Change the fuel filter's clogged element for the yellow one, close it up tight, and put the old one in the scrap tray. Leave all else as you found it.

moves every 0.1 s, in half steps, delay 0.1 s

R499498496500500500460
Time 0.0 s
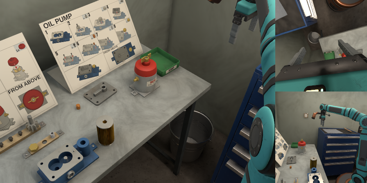C544 R590633456500600500426500433110

R491500498500500500460
R480502500500502500460
R452510506500508500478
R421518513500516500500
R386530521500536500500
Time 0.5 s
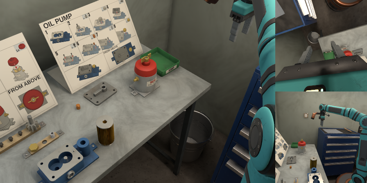C544 R584635457500600500424500435064

R360536525502560500500
R342542527502582500500
R336544528502594502500
R334544529500600502500
R335544531500602502500
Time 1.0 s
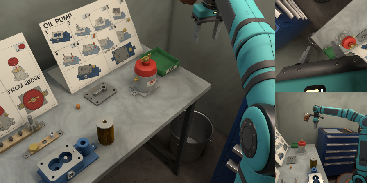C544 R554643463501600500402501481064

R333544531500602502500
R333544531502598502500
R344544526502584502500
R364546522500562500500
R397546517500540500500
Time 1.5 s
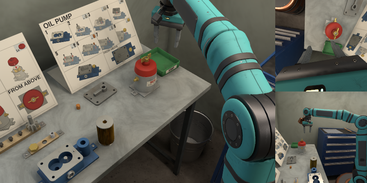C544 R523652469500600500410500543064

R431544511
R462538504500510502500
R484528500
R493518497
hold
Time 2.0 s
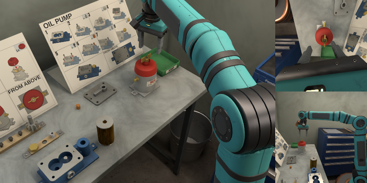C544 R514660471500600500414500552064

hold
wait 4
R501494496
hold
hold
hold
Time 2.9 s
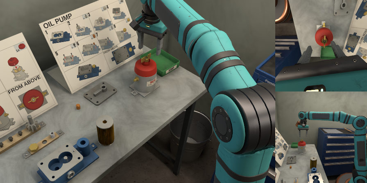C544 R514660471500600500414500552064

hold
R494510501502500500496
R489524507
R486544509
R486554511
R491548506500500500500
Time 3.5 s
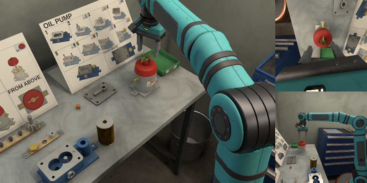C544 R512665472500600500414500552060

R496534501
R500516498
R502508498500500500460
R502504498500500500460
R500502498500498500460
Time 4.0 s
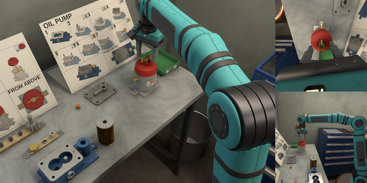C544 R511671473500600500414500552035

R499500496500484500465
R501498496500464500500
R501498496500428500500
R501498496500396500500
R501498496500370500500
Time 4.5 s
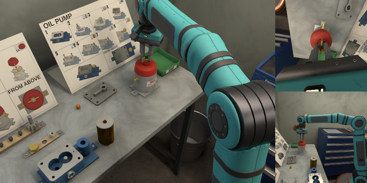C544 R511671473500600500405500531020

R501498496500358500500
R501498496500354500500
R501498496500358500500
R501498496500382500500
R501498496500412500534
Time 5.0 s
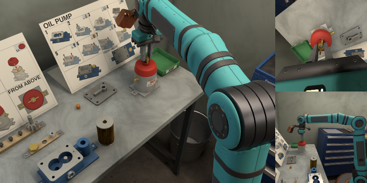C544 R511671473500600501425500434020

R501498496500448500500
R501496496
R501496496498490498500
hold
hold
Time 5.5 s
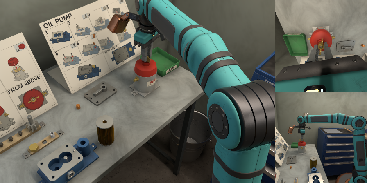C544 R511671473500600500442500419020

R501496496500500500500
hold
hold
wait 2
R518494496500504500500
R538490498500512500500
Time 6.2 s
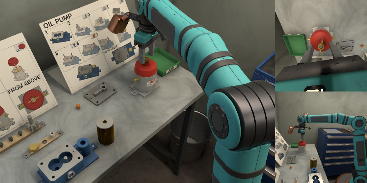C544 R511671473500600500442500419054

R560486501500520500500
R567486508500528500500
R557490526500532500500
R536492543500534500500
R506494556502536500500
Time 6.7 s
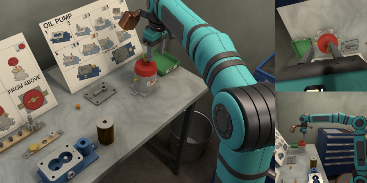C544 R521669474500600500432500427054

R476496557502536500500
R451498538502536498500
R439498513502534500500
R444498478502534500500
R460494447502534500500
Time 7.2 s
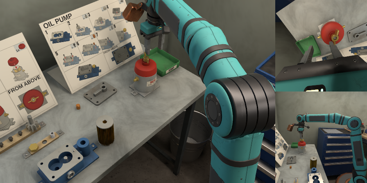C544 R516669483500600500415500448053

R485494423500536500500
R512494415500536500500
R541496425500536502500
R558496446500534502500
R564496482500534500500
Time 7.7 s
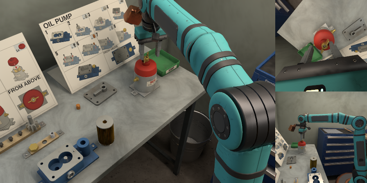C544 R515669471500600500405501468054

R557498516500534500500
R536498543500534498500
R513498561500536498500
R484498557500536498500
R459496544500536500500
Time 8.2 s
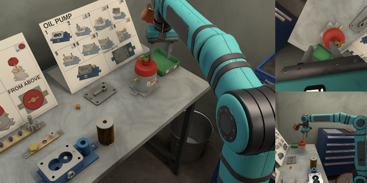C544 R524669475500600500400500494054

R443496511500534500500
R438496477500534500500
R449496444502534500500
R466494421502536500500
R495494415502536502500
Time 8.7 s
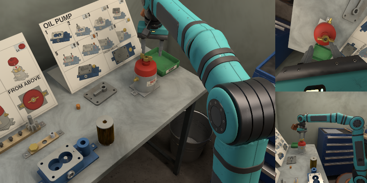C544 R514669475501600500402501518053

R520494422500534502500
R544496449500534500500
R557496479498534500500
R555498517498534500500
R546498543500534500500
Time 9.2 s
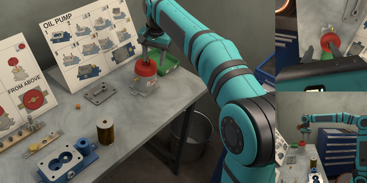C544 R518668464500600501408500539054

R519498557500534500500
R492498557500536498500
R460496540500536498500
R438498514500536498500
R428496481502534500500
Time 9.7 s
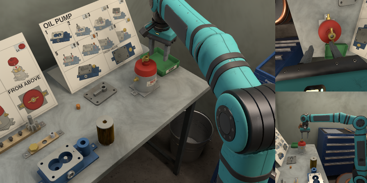C544 R520668473500600499422501562053

R430496452502534500500
R450496431502534502500
R475496424500534500500
R512496434500536502500
R539496453500534500500
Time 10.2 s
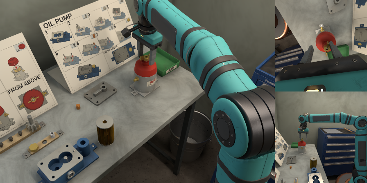C544 R510668464501600500439500579054

R557496481500534500500
R562496511500534500500
R547498539498536500500
R524498554500536500500
R490498556500536500500
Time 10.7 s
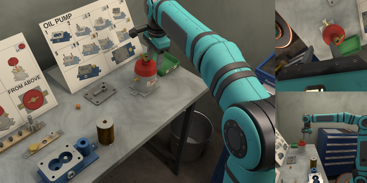C544 R519668462500600500457500590053

R457496544500534498500
R431496521500534498500
R418496500500534500500
R427496483502536500500
R444498480502534502500
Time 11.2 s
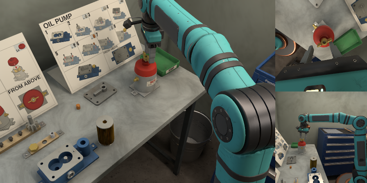C544 R512668470501600500481501598053

R482500494500532502500
R515504513500528502500
R534510525500522500500
R534512525500514500500
R522510516500508500500
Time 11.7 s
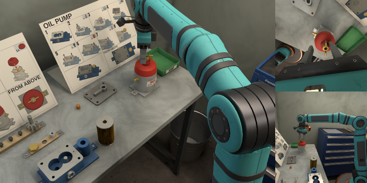C544 R508669471500600500502500600054

R511506506500504500460
R504502501500502500460
R502502498500500500460
R500500498500500500474
hold
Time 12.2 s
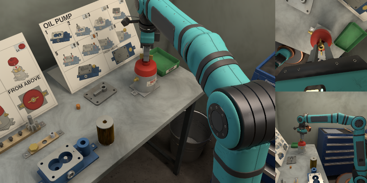C544 R511671473500600500506500600021

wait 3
R501500496500486500500
R501500496500468500500
R501498496500434500500
R501496496500404500500
R501496496500378500500
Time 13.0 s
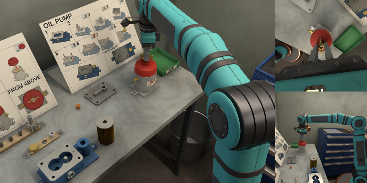C544 R511671473500600500492500600021

R501494496500362500500
R501492496500356500500
R501492496500352500500
R501490496500352500500
R501490496500352500500
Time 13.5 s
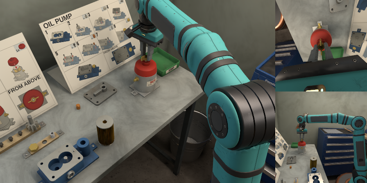C544 R511671473500600500417500555021

R499492496500358500500
R499492496500368500500
R499494496500394500500
R501494496500424500500
R501496496500456500500
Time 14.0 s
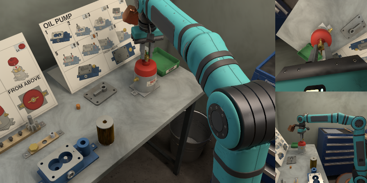C544 R511670473501600500407501464021

hold
hold
hold
hold
R501492496
R501484496
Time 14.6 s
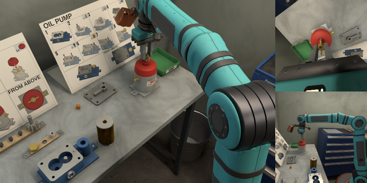C544 R511669473500600501415501447021

R505468497
R514456497
R538464498500502500500
R569484497500504500500
R603518495500506500500
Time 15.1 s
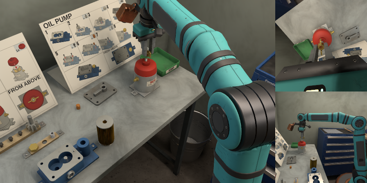C544 R514664473500600500415500447021

R630548496500508500500
R642574495500510500500
R647590496500512500500
R638606496500514498500
R626620495502514498500
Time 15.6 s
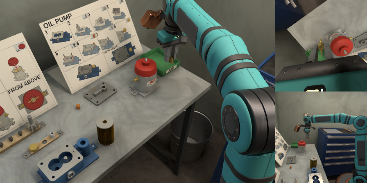C544 R537674473499600500412499452021

R599630494502512498500
R571632495
R542616497
R522592497500502500500
R508560498500502500500
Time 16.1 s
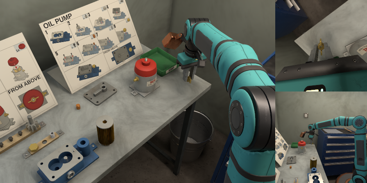C544 R557701472500600500409500458021

R502536498
hold
hold
hold
hold
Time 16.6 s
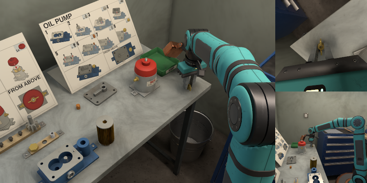C544 R557708472500600500409500459021

R499496496500500500523
R499494496
R499490496
R500480498500500500514
R500458498
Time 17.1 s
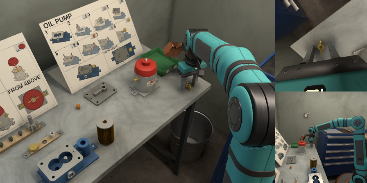C544 R557707472500600500409500459054

R498428498
R487390499502498500500
R473360498502494500500
R446346498500492500500
R418348498500490500500
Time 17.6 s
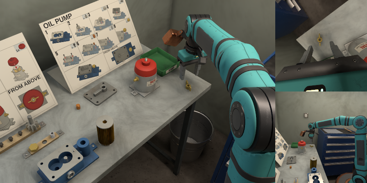C544 R554686472500600500410500457058

R387368498500488500500
R363390500500488500500
R344420500500488500500
R338446499498488500500
R354482500
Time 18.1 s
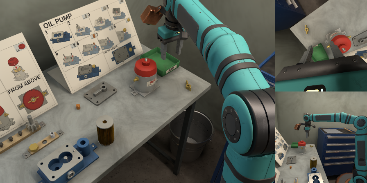C544 R531666473501600500413501451058

R379514498500492502500
R420546499500496502500
R452564498
R479556497
R493540495
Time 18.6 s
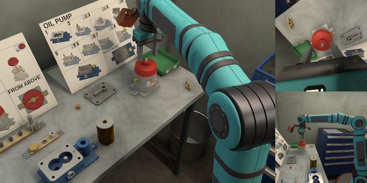C544 R512671473501600500415501447058

R497520497
R500510498500500500460
R500504498500500500460
R500502498500500500460
R502500498500500500464
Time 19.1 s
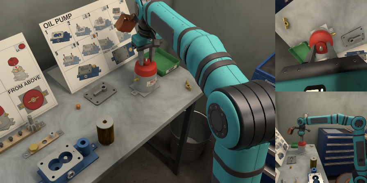C544 R511676473500600500415500447033

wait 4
R500488498
R500472498
R499442496
R499414496
R499390496
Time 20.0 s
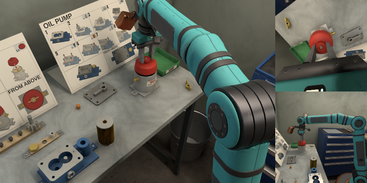C544 R511670473500600500415500447033

R501386496
R501398485
R499422469500498500500
R498456437500494500500
R498488406500488500500
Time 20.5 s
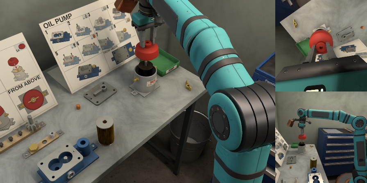C544 R511652469500600500416500446033

R499524377500480500500
R498552361500474500500
R498580361500470500500
R498602371500468500500
R499624394500468500500
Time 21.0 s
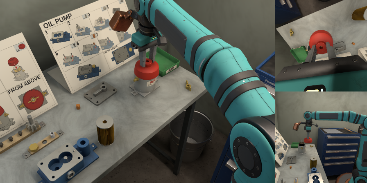C544 R511661447501600500424501435033

R500638418500470500500
R500640447498476500500
R501632467498482500500
R500608482
R502580491
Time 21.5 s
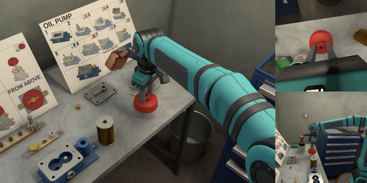C544 R511690433501600500438500422033

R501550496
R502530498
hold
hold
hold
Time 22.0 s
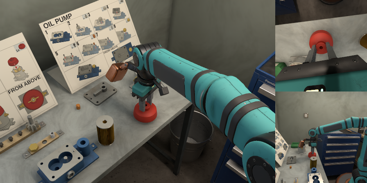C544 R511698433500600500438500421033

hold
R500498498500500500525
R500496498
R500490498
R502482500500500500524
R508462507
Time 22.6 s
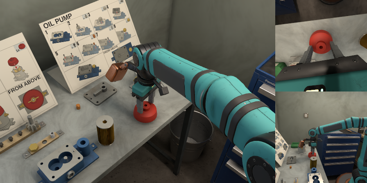C544 R511697433500600500438500421079

R517442521
R534426554500502500500
R551420589
R551418620500504500500
R534420636500506500500
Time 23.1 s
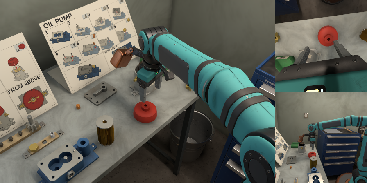C544 R516686442500600500437500422082

R500424637
R470436632502504500500
R454464608502504500500
R455496582
R468532548
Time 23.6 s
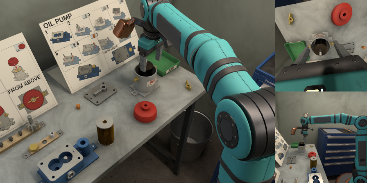C544 R513674469500600500435500424082

R481554525
R492552508
R498538500
R500520498
R500510498500500500460
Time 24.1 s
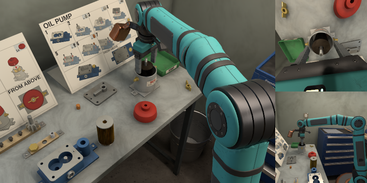C544 R511682473500600500434500424082

R500504498500500500460
R500502498500500500460
R500500498500500500460
R500500498500500500490
R500500498500500500490
R500500498502500500490
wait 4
R500488498
R500472498
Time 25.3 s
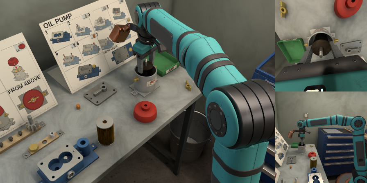C544 R511683473500600500435500424057

R500442498
R501412496500500500500
R501392496
R501382496
R500378498
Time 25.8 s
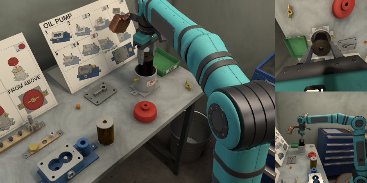C544 R511670473500600500435500424057

R500376498
R500376498
R502382500
R507402513
R515428530
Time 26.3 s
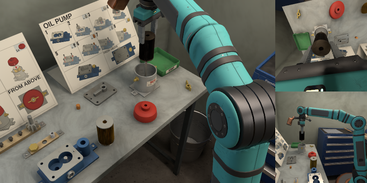C544 R511646473500600500435500424057

R527472556500502500500
R538510580500504500500
R549550600500506500500
R556578613500506500500
R557596617500506500500
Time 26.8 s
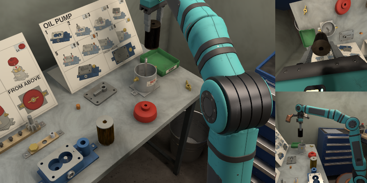C544 R519647489500600500433500426057

R559602616502508500500
R552602603
R544598589502506500500
R529586559
R518570533
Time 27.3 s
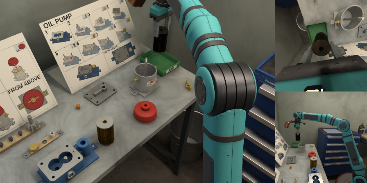C544 R528667510500600500429500429057

R507548513
R502530502
hold
hold
hold
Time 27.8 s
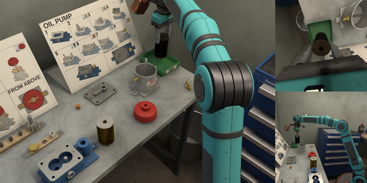C544 R529675512500600500429500429057

hold
R500514498
R500532498
R500554498
R500564498
R501556496
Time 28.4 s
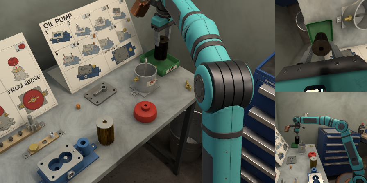C544 R529680512500600500429500429057

R501538496
R501518496
hold
hold
hold
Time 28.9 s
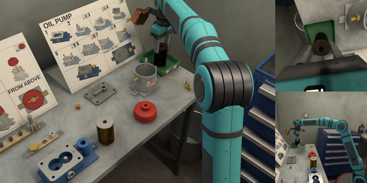C544 R530687511500600500429500429057

R500496498500500500525
R500494498
R500490498
R499480496
R499456494
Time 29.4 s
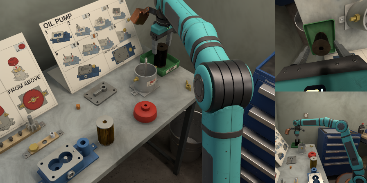C544 R530687512500600500429500429082

R495430487
R484408467500498500500
R470400437
R449412399500494500500
R436428369502492500500
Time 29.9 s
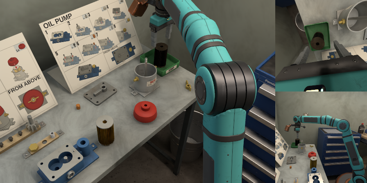C544 R527673506500600500430500429082

R427454346500488500500
R421472339500486500500
R420488335498486500500
R419498336500486500500
R420504333500486500500
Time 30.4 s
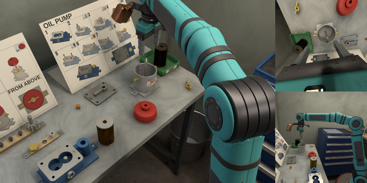C544 R512665476500600500436501423082

R420508333500486500500
R420508333498484500500
R418508334498484500500
R418508334498484502500
R418508334498486502500
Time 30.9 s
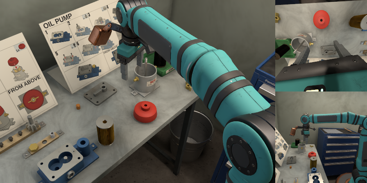C544 R494667441501600500446501416082

R420510335498488502500
R421514339498488500500
R428526352
R439538374498494500500
R457546409
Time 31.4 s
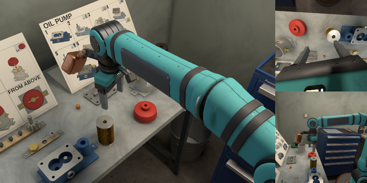C544 R479671410501600500452501412082

R473548444
R486540474
R495530489500500502500
R499516496
hold
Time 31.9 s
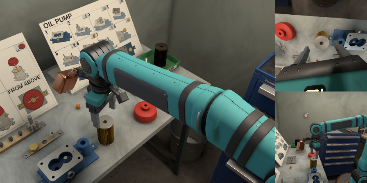C544 R476679403501600500452500412082

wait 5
R502498500
hold
hold
R500510500
R498522500
R498538498
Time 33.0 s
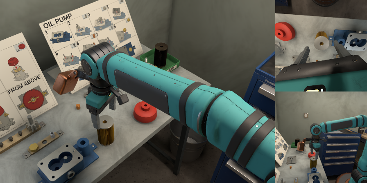C544 R476680403500600500452500412082

R498546498
R500538498
R502528500
R502514500
R502506500500500500460
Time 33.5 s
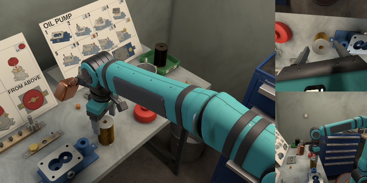C544 R475687403500600500452500412082

R500504498500500500460
R500502498500500500460
R500502498500500500490
R500502498500500500490
R502502500500500500490
hold
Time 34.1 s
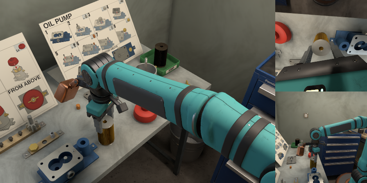C544 R476688403501600500452501412057

hold
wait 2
R500488498
R502472500
R503436503
R509400514500502500500
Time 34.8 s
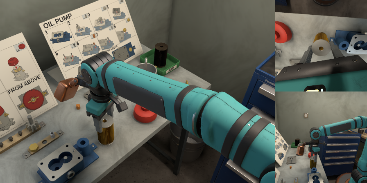C544 R476685404501600500452501412057

R520372536500504500500
R532360562500508500500
R549368590500512500500
R560382612500514500500
R570404630500514500500
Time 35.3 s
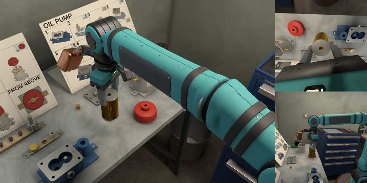C544 R482660416500600500448500415057

R574422641500514500500
R578440651500514500500
R581450654502516498500
R584456656502514498500
R583460654502514498500
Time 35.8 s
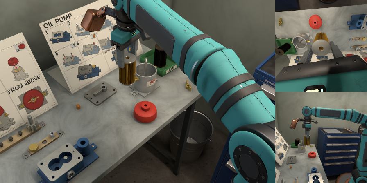C544 R495648442500600499440499420057

R578464647502512500500
R571472634
R556490606502506500500
R541508575
R524518542
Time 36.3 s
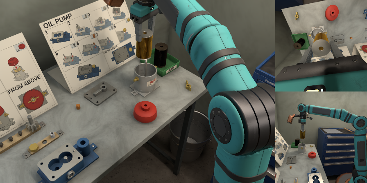C544 R510643471500600500435500424057

R510520518
hold
R500506500
hold
hold
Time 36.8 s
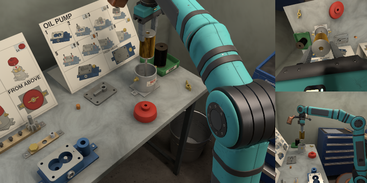C544 R511646473500600500435500424057

hold
hold
hold
hold
R499496494
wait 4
R500508498
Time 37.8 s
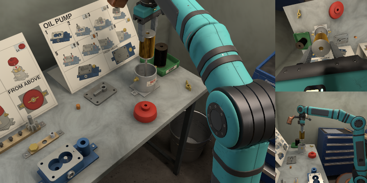C544 R511646473500600500435500424057

R501522496
R501538496
R501550496
R502574498
R500600498
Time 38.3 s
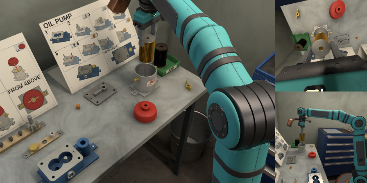C544 R511654473500600500435500424057

R500622498
R499628496
R501614496
R501592496500500500500
R501562496
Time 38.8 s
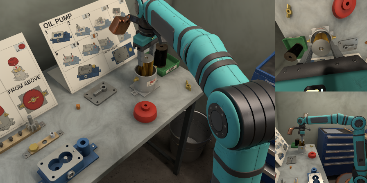C544 R511676473500600500435500424057

R500538498
R500518498
R500506498
hold
hold
R500498498500500500525
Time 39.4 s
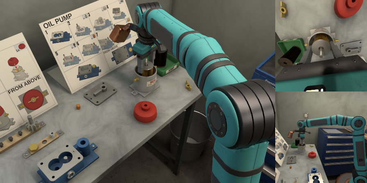C544 R511683473500600500435500424057

R500496498
R500492498
R499482496
R499458496
R499434496500500500476
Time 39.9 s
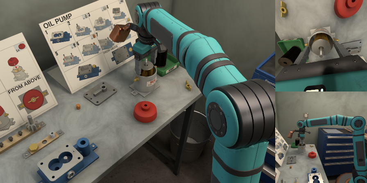C544 R511683473500600500435500424082

R499410488
R500400473500498500500
R499414441500496500500
R500438408500494500500
R498478371500490500500
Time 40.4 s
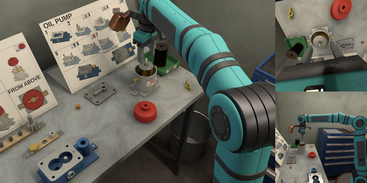C544 R511666468500600500435500424058

R497512349500488500500
R496552345500486500500
R497582357500486500500
R499602392500488500500
R500608424
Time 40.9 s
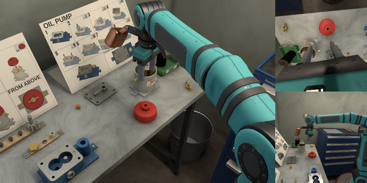C544 R511673440500600500442501418058

R501594457498496500500
R501574477
R502548489
R501530496
hold
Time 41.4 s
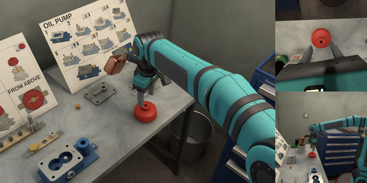C544 R511689433500600500444500417058

hold
hold
hold
R500506498
R500518498
R500532498
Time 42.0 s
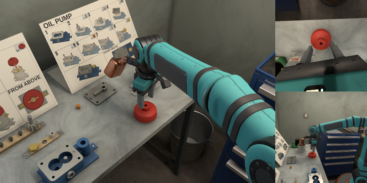C544 R510692433500600500444500417058

R502542498
R502534498
R502522500502498500460
R500510498502498500460
R500504498502500500460
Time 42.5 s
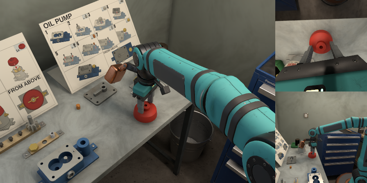C544 R511698433500600500445500417045

R500500498500500500466
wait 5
R500488498
R500470500
R500434502
R501398506
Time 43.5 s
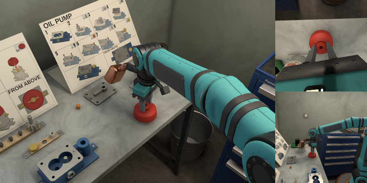C544 R510697433501600500445500417033

R500364520500502500500
R500346539500504500500
R501344567
R502352592500504500500
R502374618500504500500
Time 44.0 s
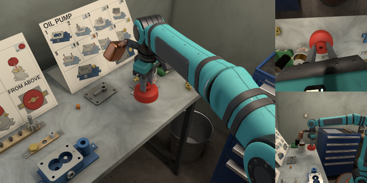C544 R510673439500600500444500417033

R503394634500506500500
R502422639
R504448628
R503482598
R503508567502500500500
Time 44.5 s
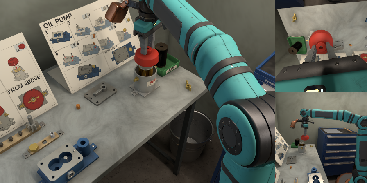C544 R511653464500600499441499419033

R502522534
R501522514
hold
R500504498
hold
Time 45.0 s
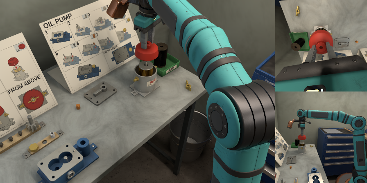C544 R511656473500600500441500419033

hold
R500510498
R500524498
R500548498
R499564496
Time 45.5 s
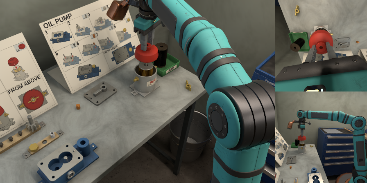C544 R511659473500600500441500419033

R499568496
R499562496
R499550496
R502542498
R502532498
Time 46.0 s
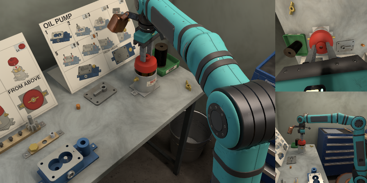C544 R511672473500600500441500419033

R502524498
R500514498
hold
hold
hold
R500498498500500500525
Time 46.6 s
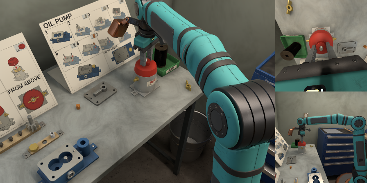C544 R511676473500600500441500419033

hold
R499492496
R501482496500500500486
R503458495500502500500
R507436496500504500500
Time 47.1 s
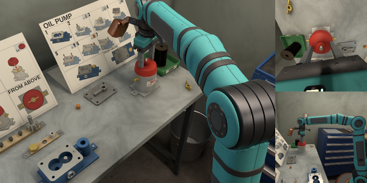C544 R511675473500600500441500419044

R524428497500510500500
R545436498500516500500
R577472497500528500500
R603510495500538500500
R624554495502552500500
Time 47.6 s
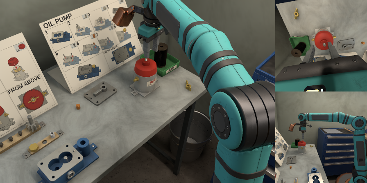C544 R519665473500600500433500426044

R634582495502560500500
R636600494502566500500
R636608494500564498500
R622604495500554498500
R603598495500542498500
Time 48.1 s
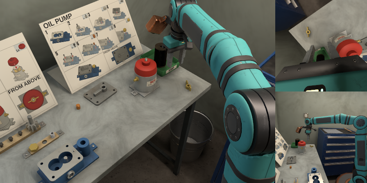C544 R542680473499600500411499455044

R571580497502526498500
R544564496502514498500
R522544497
R510530498
hold
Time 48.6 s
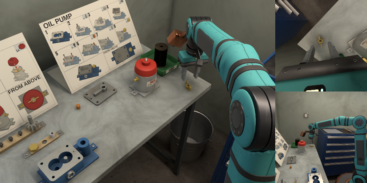C544 R557697473500600500404500474044

hold
hold
hold
R499508496500502500500
R499522496500504500500
R499538494
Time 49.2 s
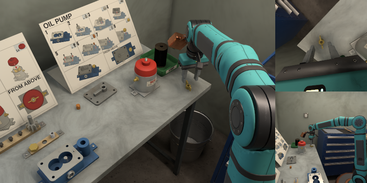C544 R558698472501600500404500474044

R501548496
R501542496
R502528498
R500514498
R500506498502500502460
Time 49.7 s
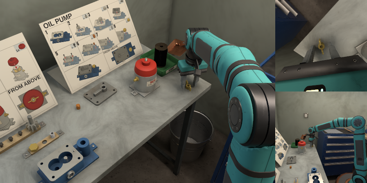C544 R558707472501600500403500475044

R499504496500500502460
R499500496500500500460
hold
R500498498
R500498498500500500477
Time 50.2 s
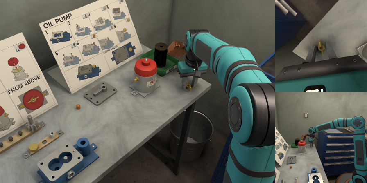C544 R557708472500600500403500475021

hold
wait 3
R500484498
R500466498
R496430499
R489398498
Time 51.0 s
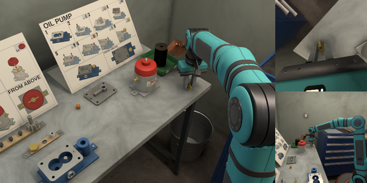C544 R557706472500600500403500475021

R471366498
R448350497
R416352498
R389364498
R363390500
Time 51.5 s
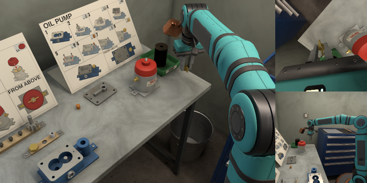C544 R549680472500600500403500475021

R349412501
R346432499
R354446500
R383470497
R414494499
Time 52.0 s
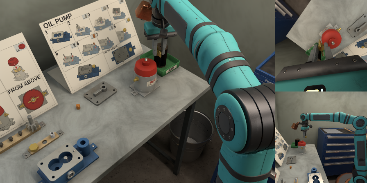C544 R520664473501600500403501475021

R449512499
R475516499
R489512498
R497506497
hold
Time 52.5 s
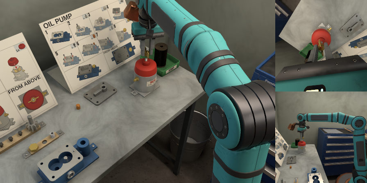C544 R511666473500600500403500475021

hold
hold
R502506498
R502514498
R502520498
R500520498
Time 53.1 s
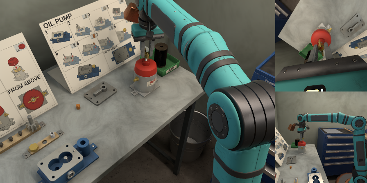C544 R511668473500600500403500475021

R500516498
R499512496
hold
hold
hold
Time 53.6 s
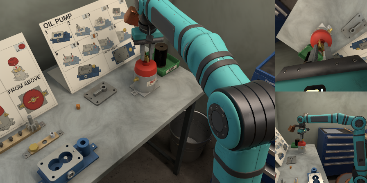C544 R511671473500600500403500475021

R500500498502514500500
R500500498502532500500
R500500498500564500500
R500500498500594500500
R498500498500620500500
R498500498500636500500
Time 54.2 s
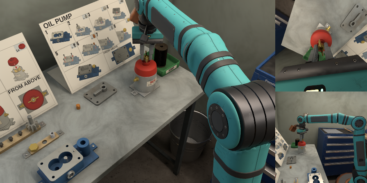C544 R511671473500600500401500510021

R498500498500642500500
R498500498500644500500
R498500498500640500500
R500500500500630500500
R500500500500604500500
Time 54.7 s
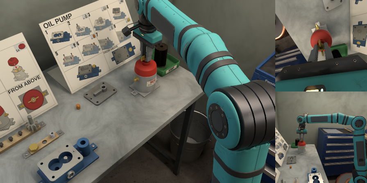C544 R511671473500600500444500583021

R500500498500576500533
R500498498500544500500
hold
hold
hold
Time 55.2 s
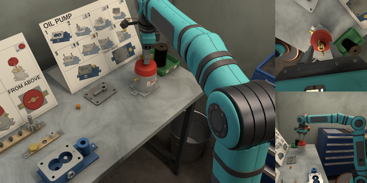C544 R511671473500600500493500600054

hold
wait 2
R518488490500494500500
R538482479500488500500
R555478463502478500500
R555480453502470500500
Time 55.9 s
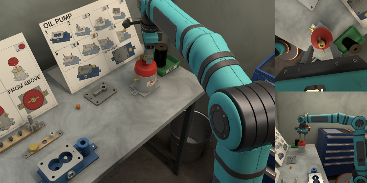C544 R514670472500600500489500599054

R535488443502464500500
R509494441500462498500
R476496446500462498500
R452496457500462498500
R439496485500462500500
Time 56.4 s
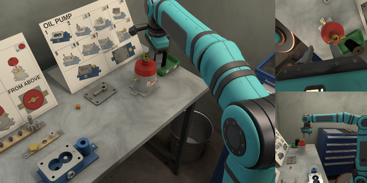C544 R517668461500600500463500593054

R441498511500462500500
R462498541500462500500
R489500562500462502500
R523498569500462502500
R551498564500462502500
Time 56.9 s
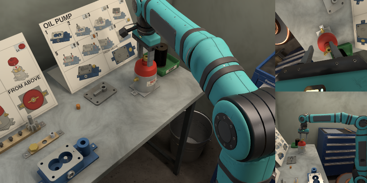C544 R510668467501600500442500582053

R569498542500462500500
R575498516500462500500
R564498482502462500500
R543496456502462500500
R513496440502462500500
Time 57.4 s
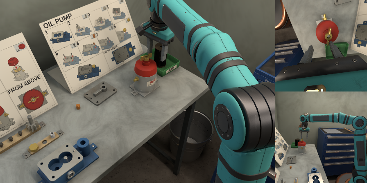C544 R522669471500600500421500561054

R484496438500462500500
R459498452500462500500
R443498476500462500500
R443498511500462500500
R454498543500462500500
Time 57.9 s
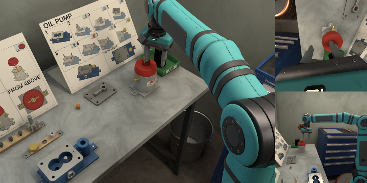C544 R517669464500600500409500541054

R476500569500462500500
R501500580500462500500
R529500574500462500500
R549498557500462502500
R561496523500462502500
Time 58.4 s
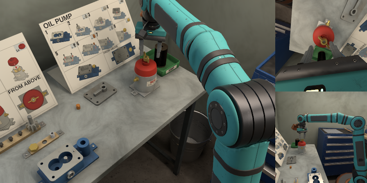C544 R515669477501600500401501515054

R559496489500462502500
R544496457502462500500
R523496439502462500500
R492498436502462498500
R467498446500462498500
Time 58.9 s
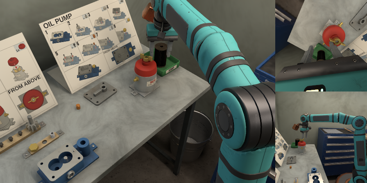C544 R524669473500600500401500489054

R445498475500462500500
R436498508500462500500
R440498542498462500500
R453498566498462500500
R480498576498462500500
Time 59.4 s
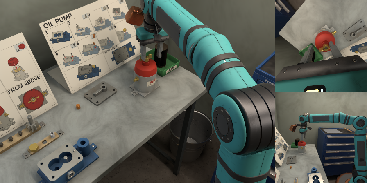C544 R514669474501600500408501461054

R504498575500462502500
R534498552502462502500
R552498523502462502500
R559498489502462500500
R553498462500462500500
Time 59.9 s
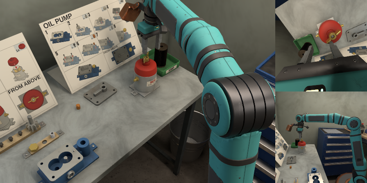C544 R517669484500600500420500440054

R529496444500462500500
R505496438500462500500
R468496450500462500500
R442498468500462498500
R426498498500462500500
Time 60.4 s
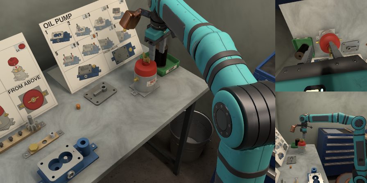C544 R520669475500600501439500421053

R421498522500462500500
R436498535500462500500
R454500533498464500500
R485502505500466500500
R511504477500470502500
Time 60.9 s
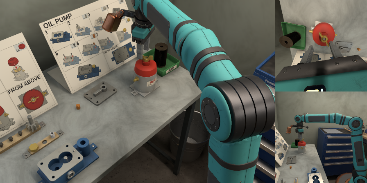C544 R507670479501600500464500407054

R524508460500476502500
R526510459500484500500
R516510472500490500500
R507508484500496500460
R503504493500498500460
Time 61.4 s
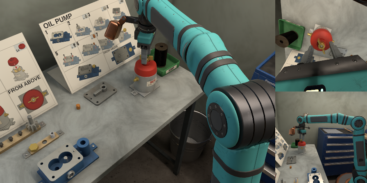C544 R511672473500600500475500403054

R500502498500500500460
R500500498500500500472
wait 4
R500498498500518500500
R500498498500538500500
R500498498500576500500
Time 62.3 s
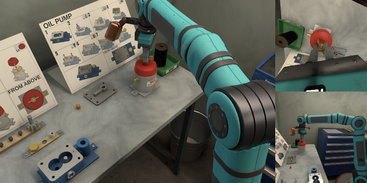C544 R511672473500600500474500403021

R500498498500608500500
R500498498500632500500
R500498498500642500500
R500498498500644500500
R500498498502644500500
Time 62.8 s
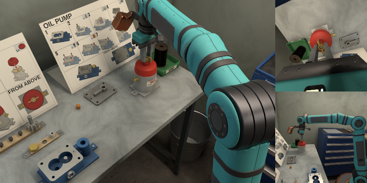C544 R511672473500600500418500443021

R500498498502636500500
R500498498502624500500
R500498498500608500500
R499498496500594500500
R499498496500586500500
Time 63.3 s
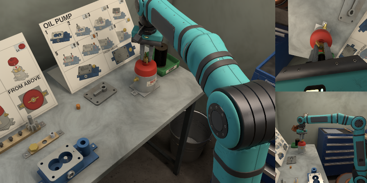C544 R511672473500600500407500537020

R499498496500582498500
R500498498500582500500
R500498498500582500500
R500498498500576500500
R500498498500568500500
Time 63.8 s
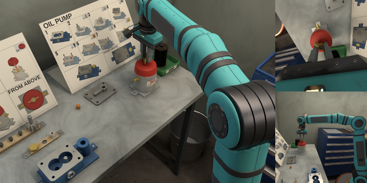C544 R511672473500600500436500577021

R500498498500552500500
R500498498500534500500
hold
hold
hold
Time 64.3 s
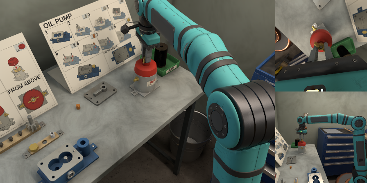C544 R511672473500600500460500592021

R500498498500510500540
R500498498500504500540
R500498498500498500540
R501492496500486500525
R501484496500478500500
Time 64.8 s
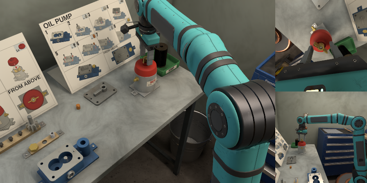C544 R511673473500600500460500592070

R501464496
R500442498502488500500
R500414498
R500394498
R499394496500500500500
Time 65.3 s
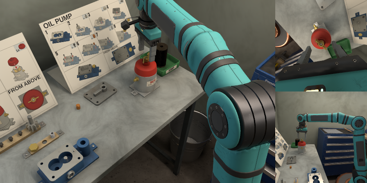C544 R511663473500600500451500587070

R499408496
R499434496
R502456498
R502474498
hold
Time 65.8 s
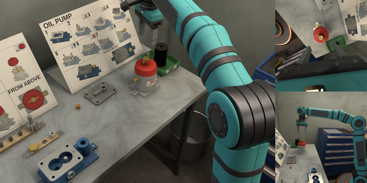C544 R511648473500600500451500587070

hold
hold
hold
hold
hold
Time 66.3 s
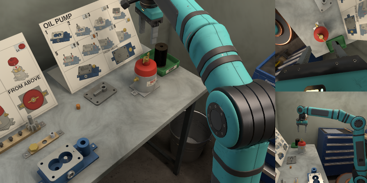C544 R511647473500600500451500587070

hold
hold
hold
hold
hold
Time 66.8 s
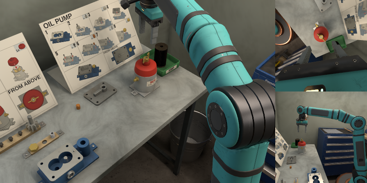C544 R511647473500600500451500587070

done
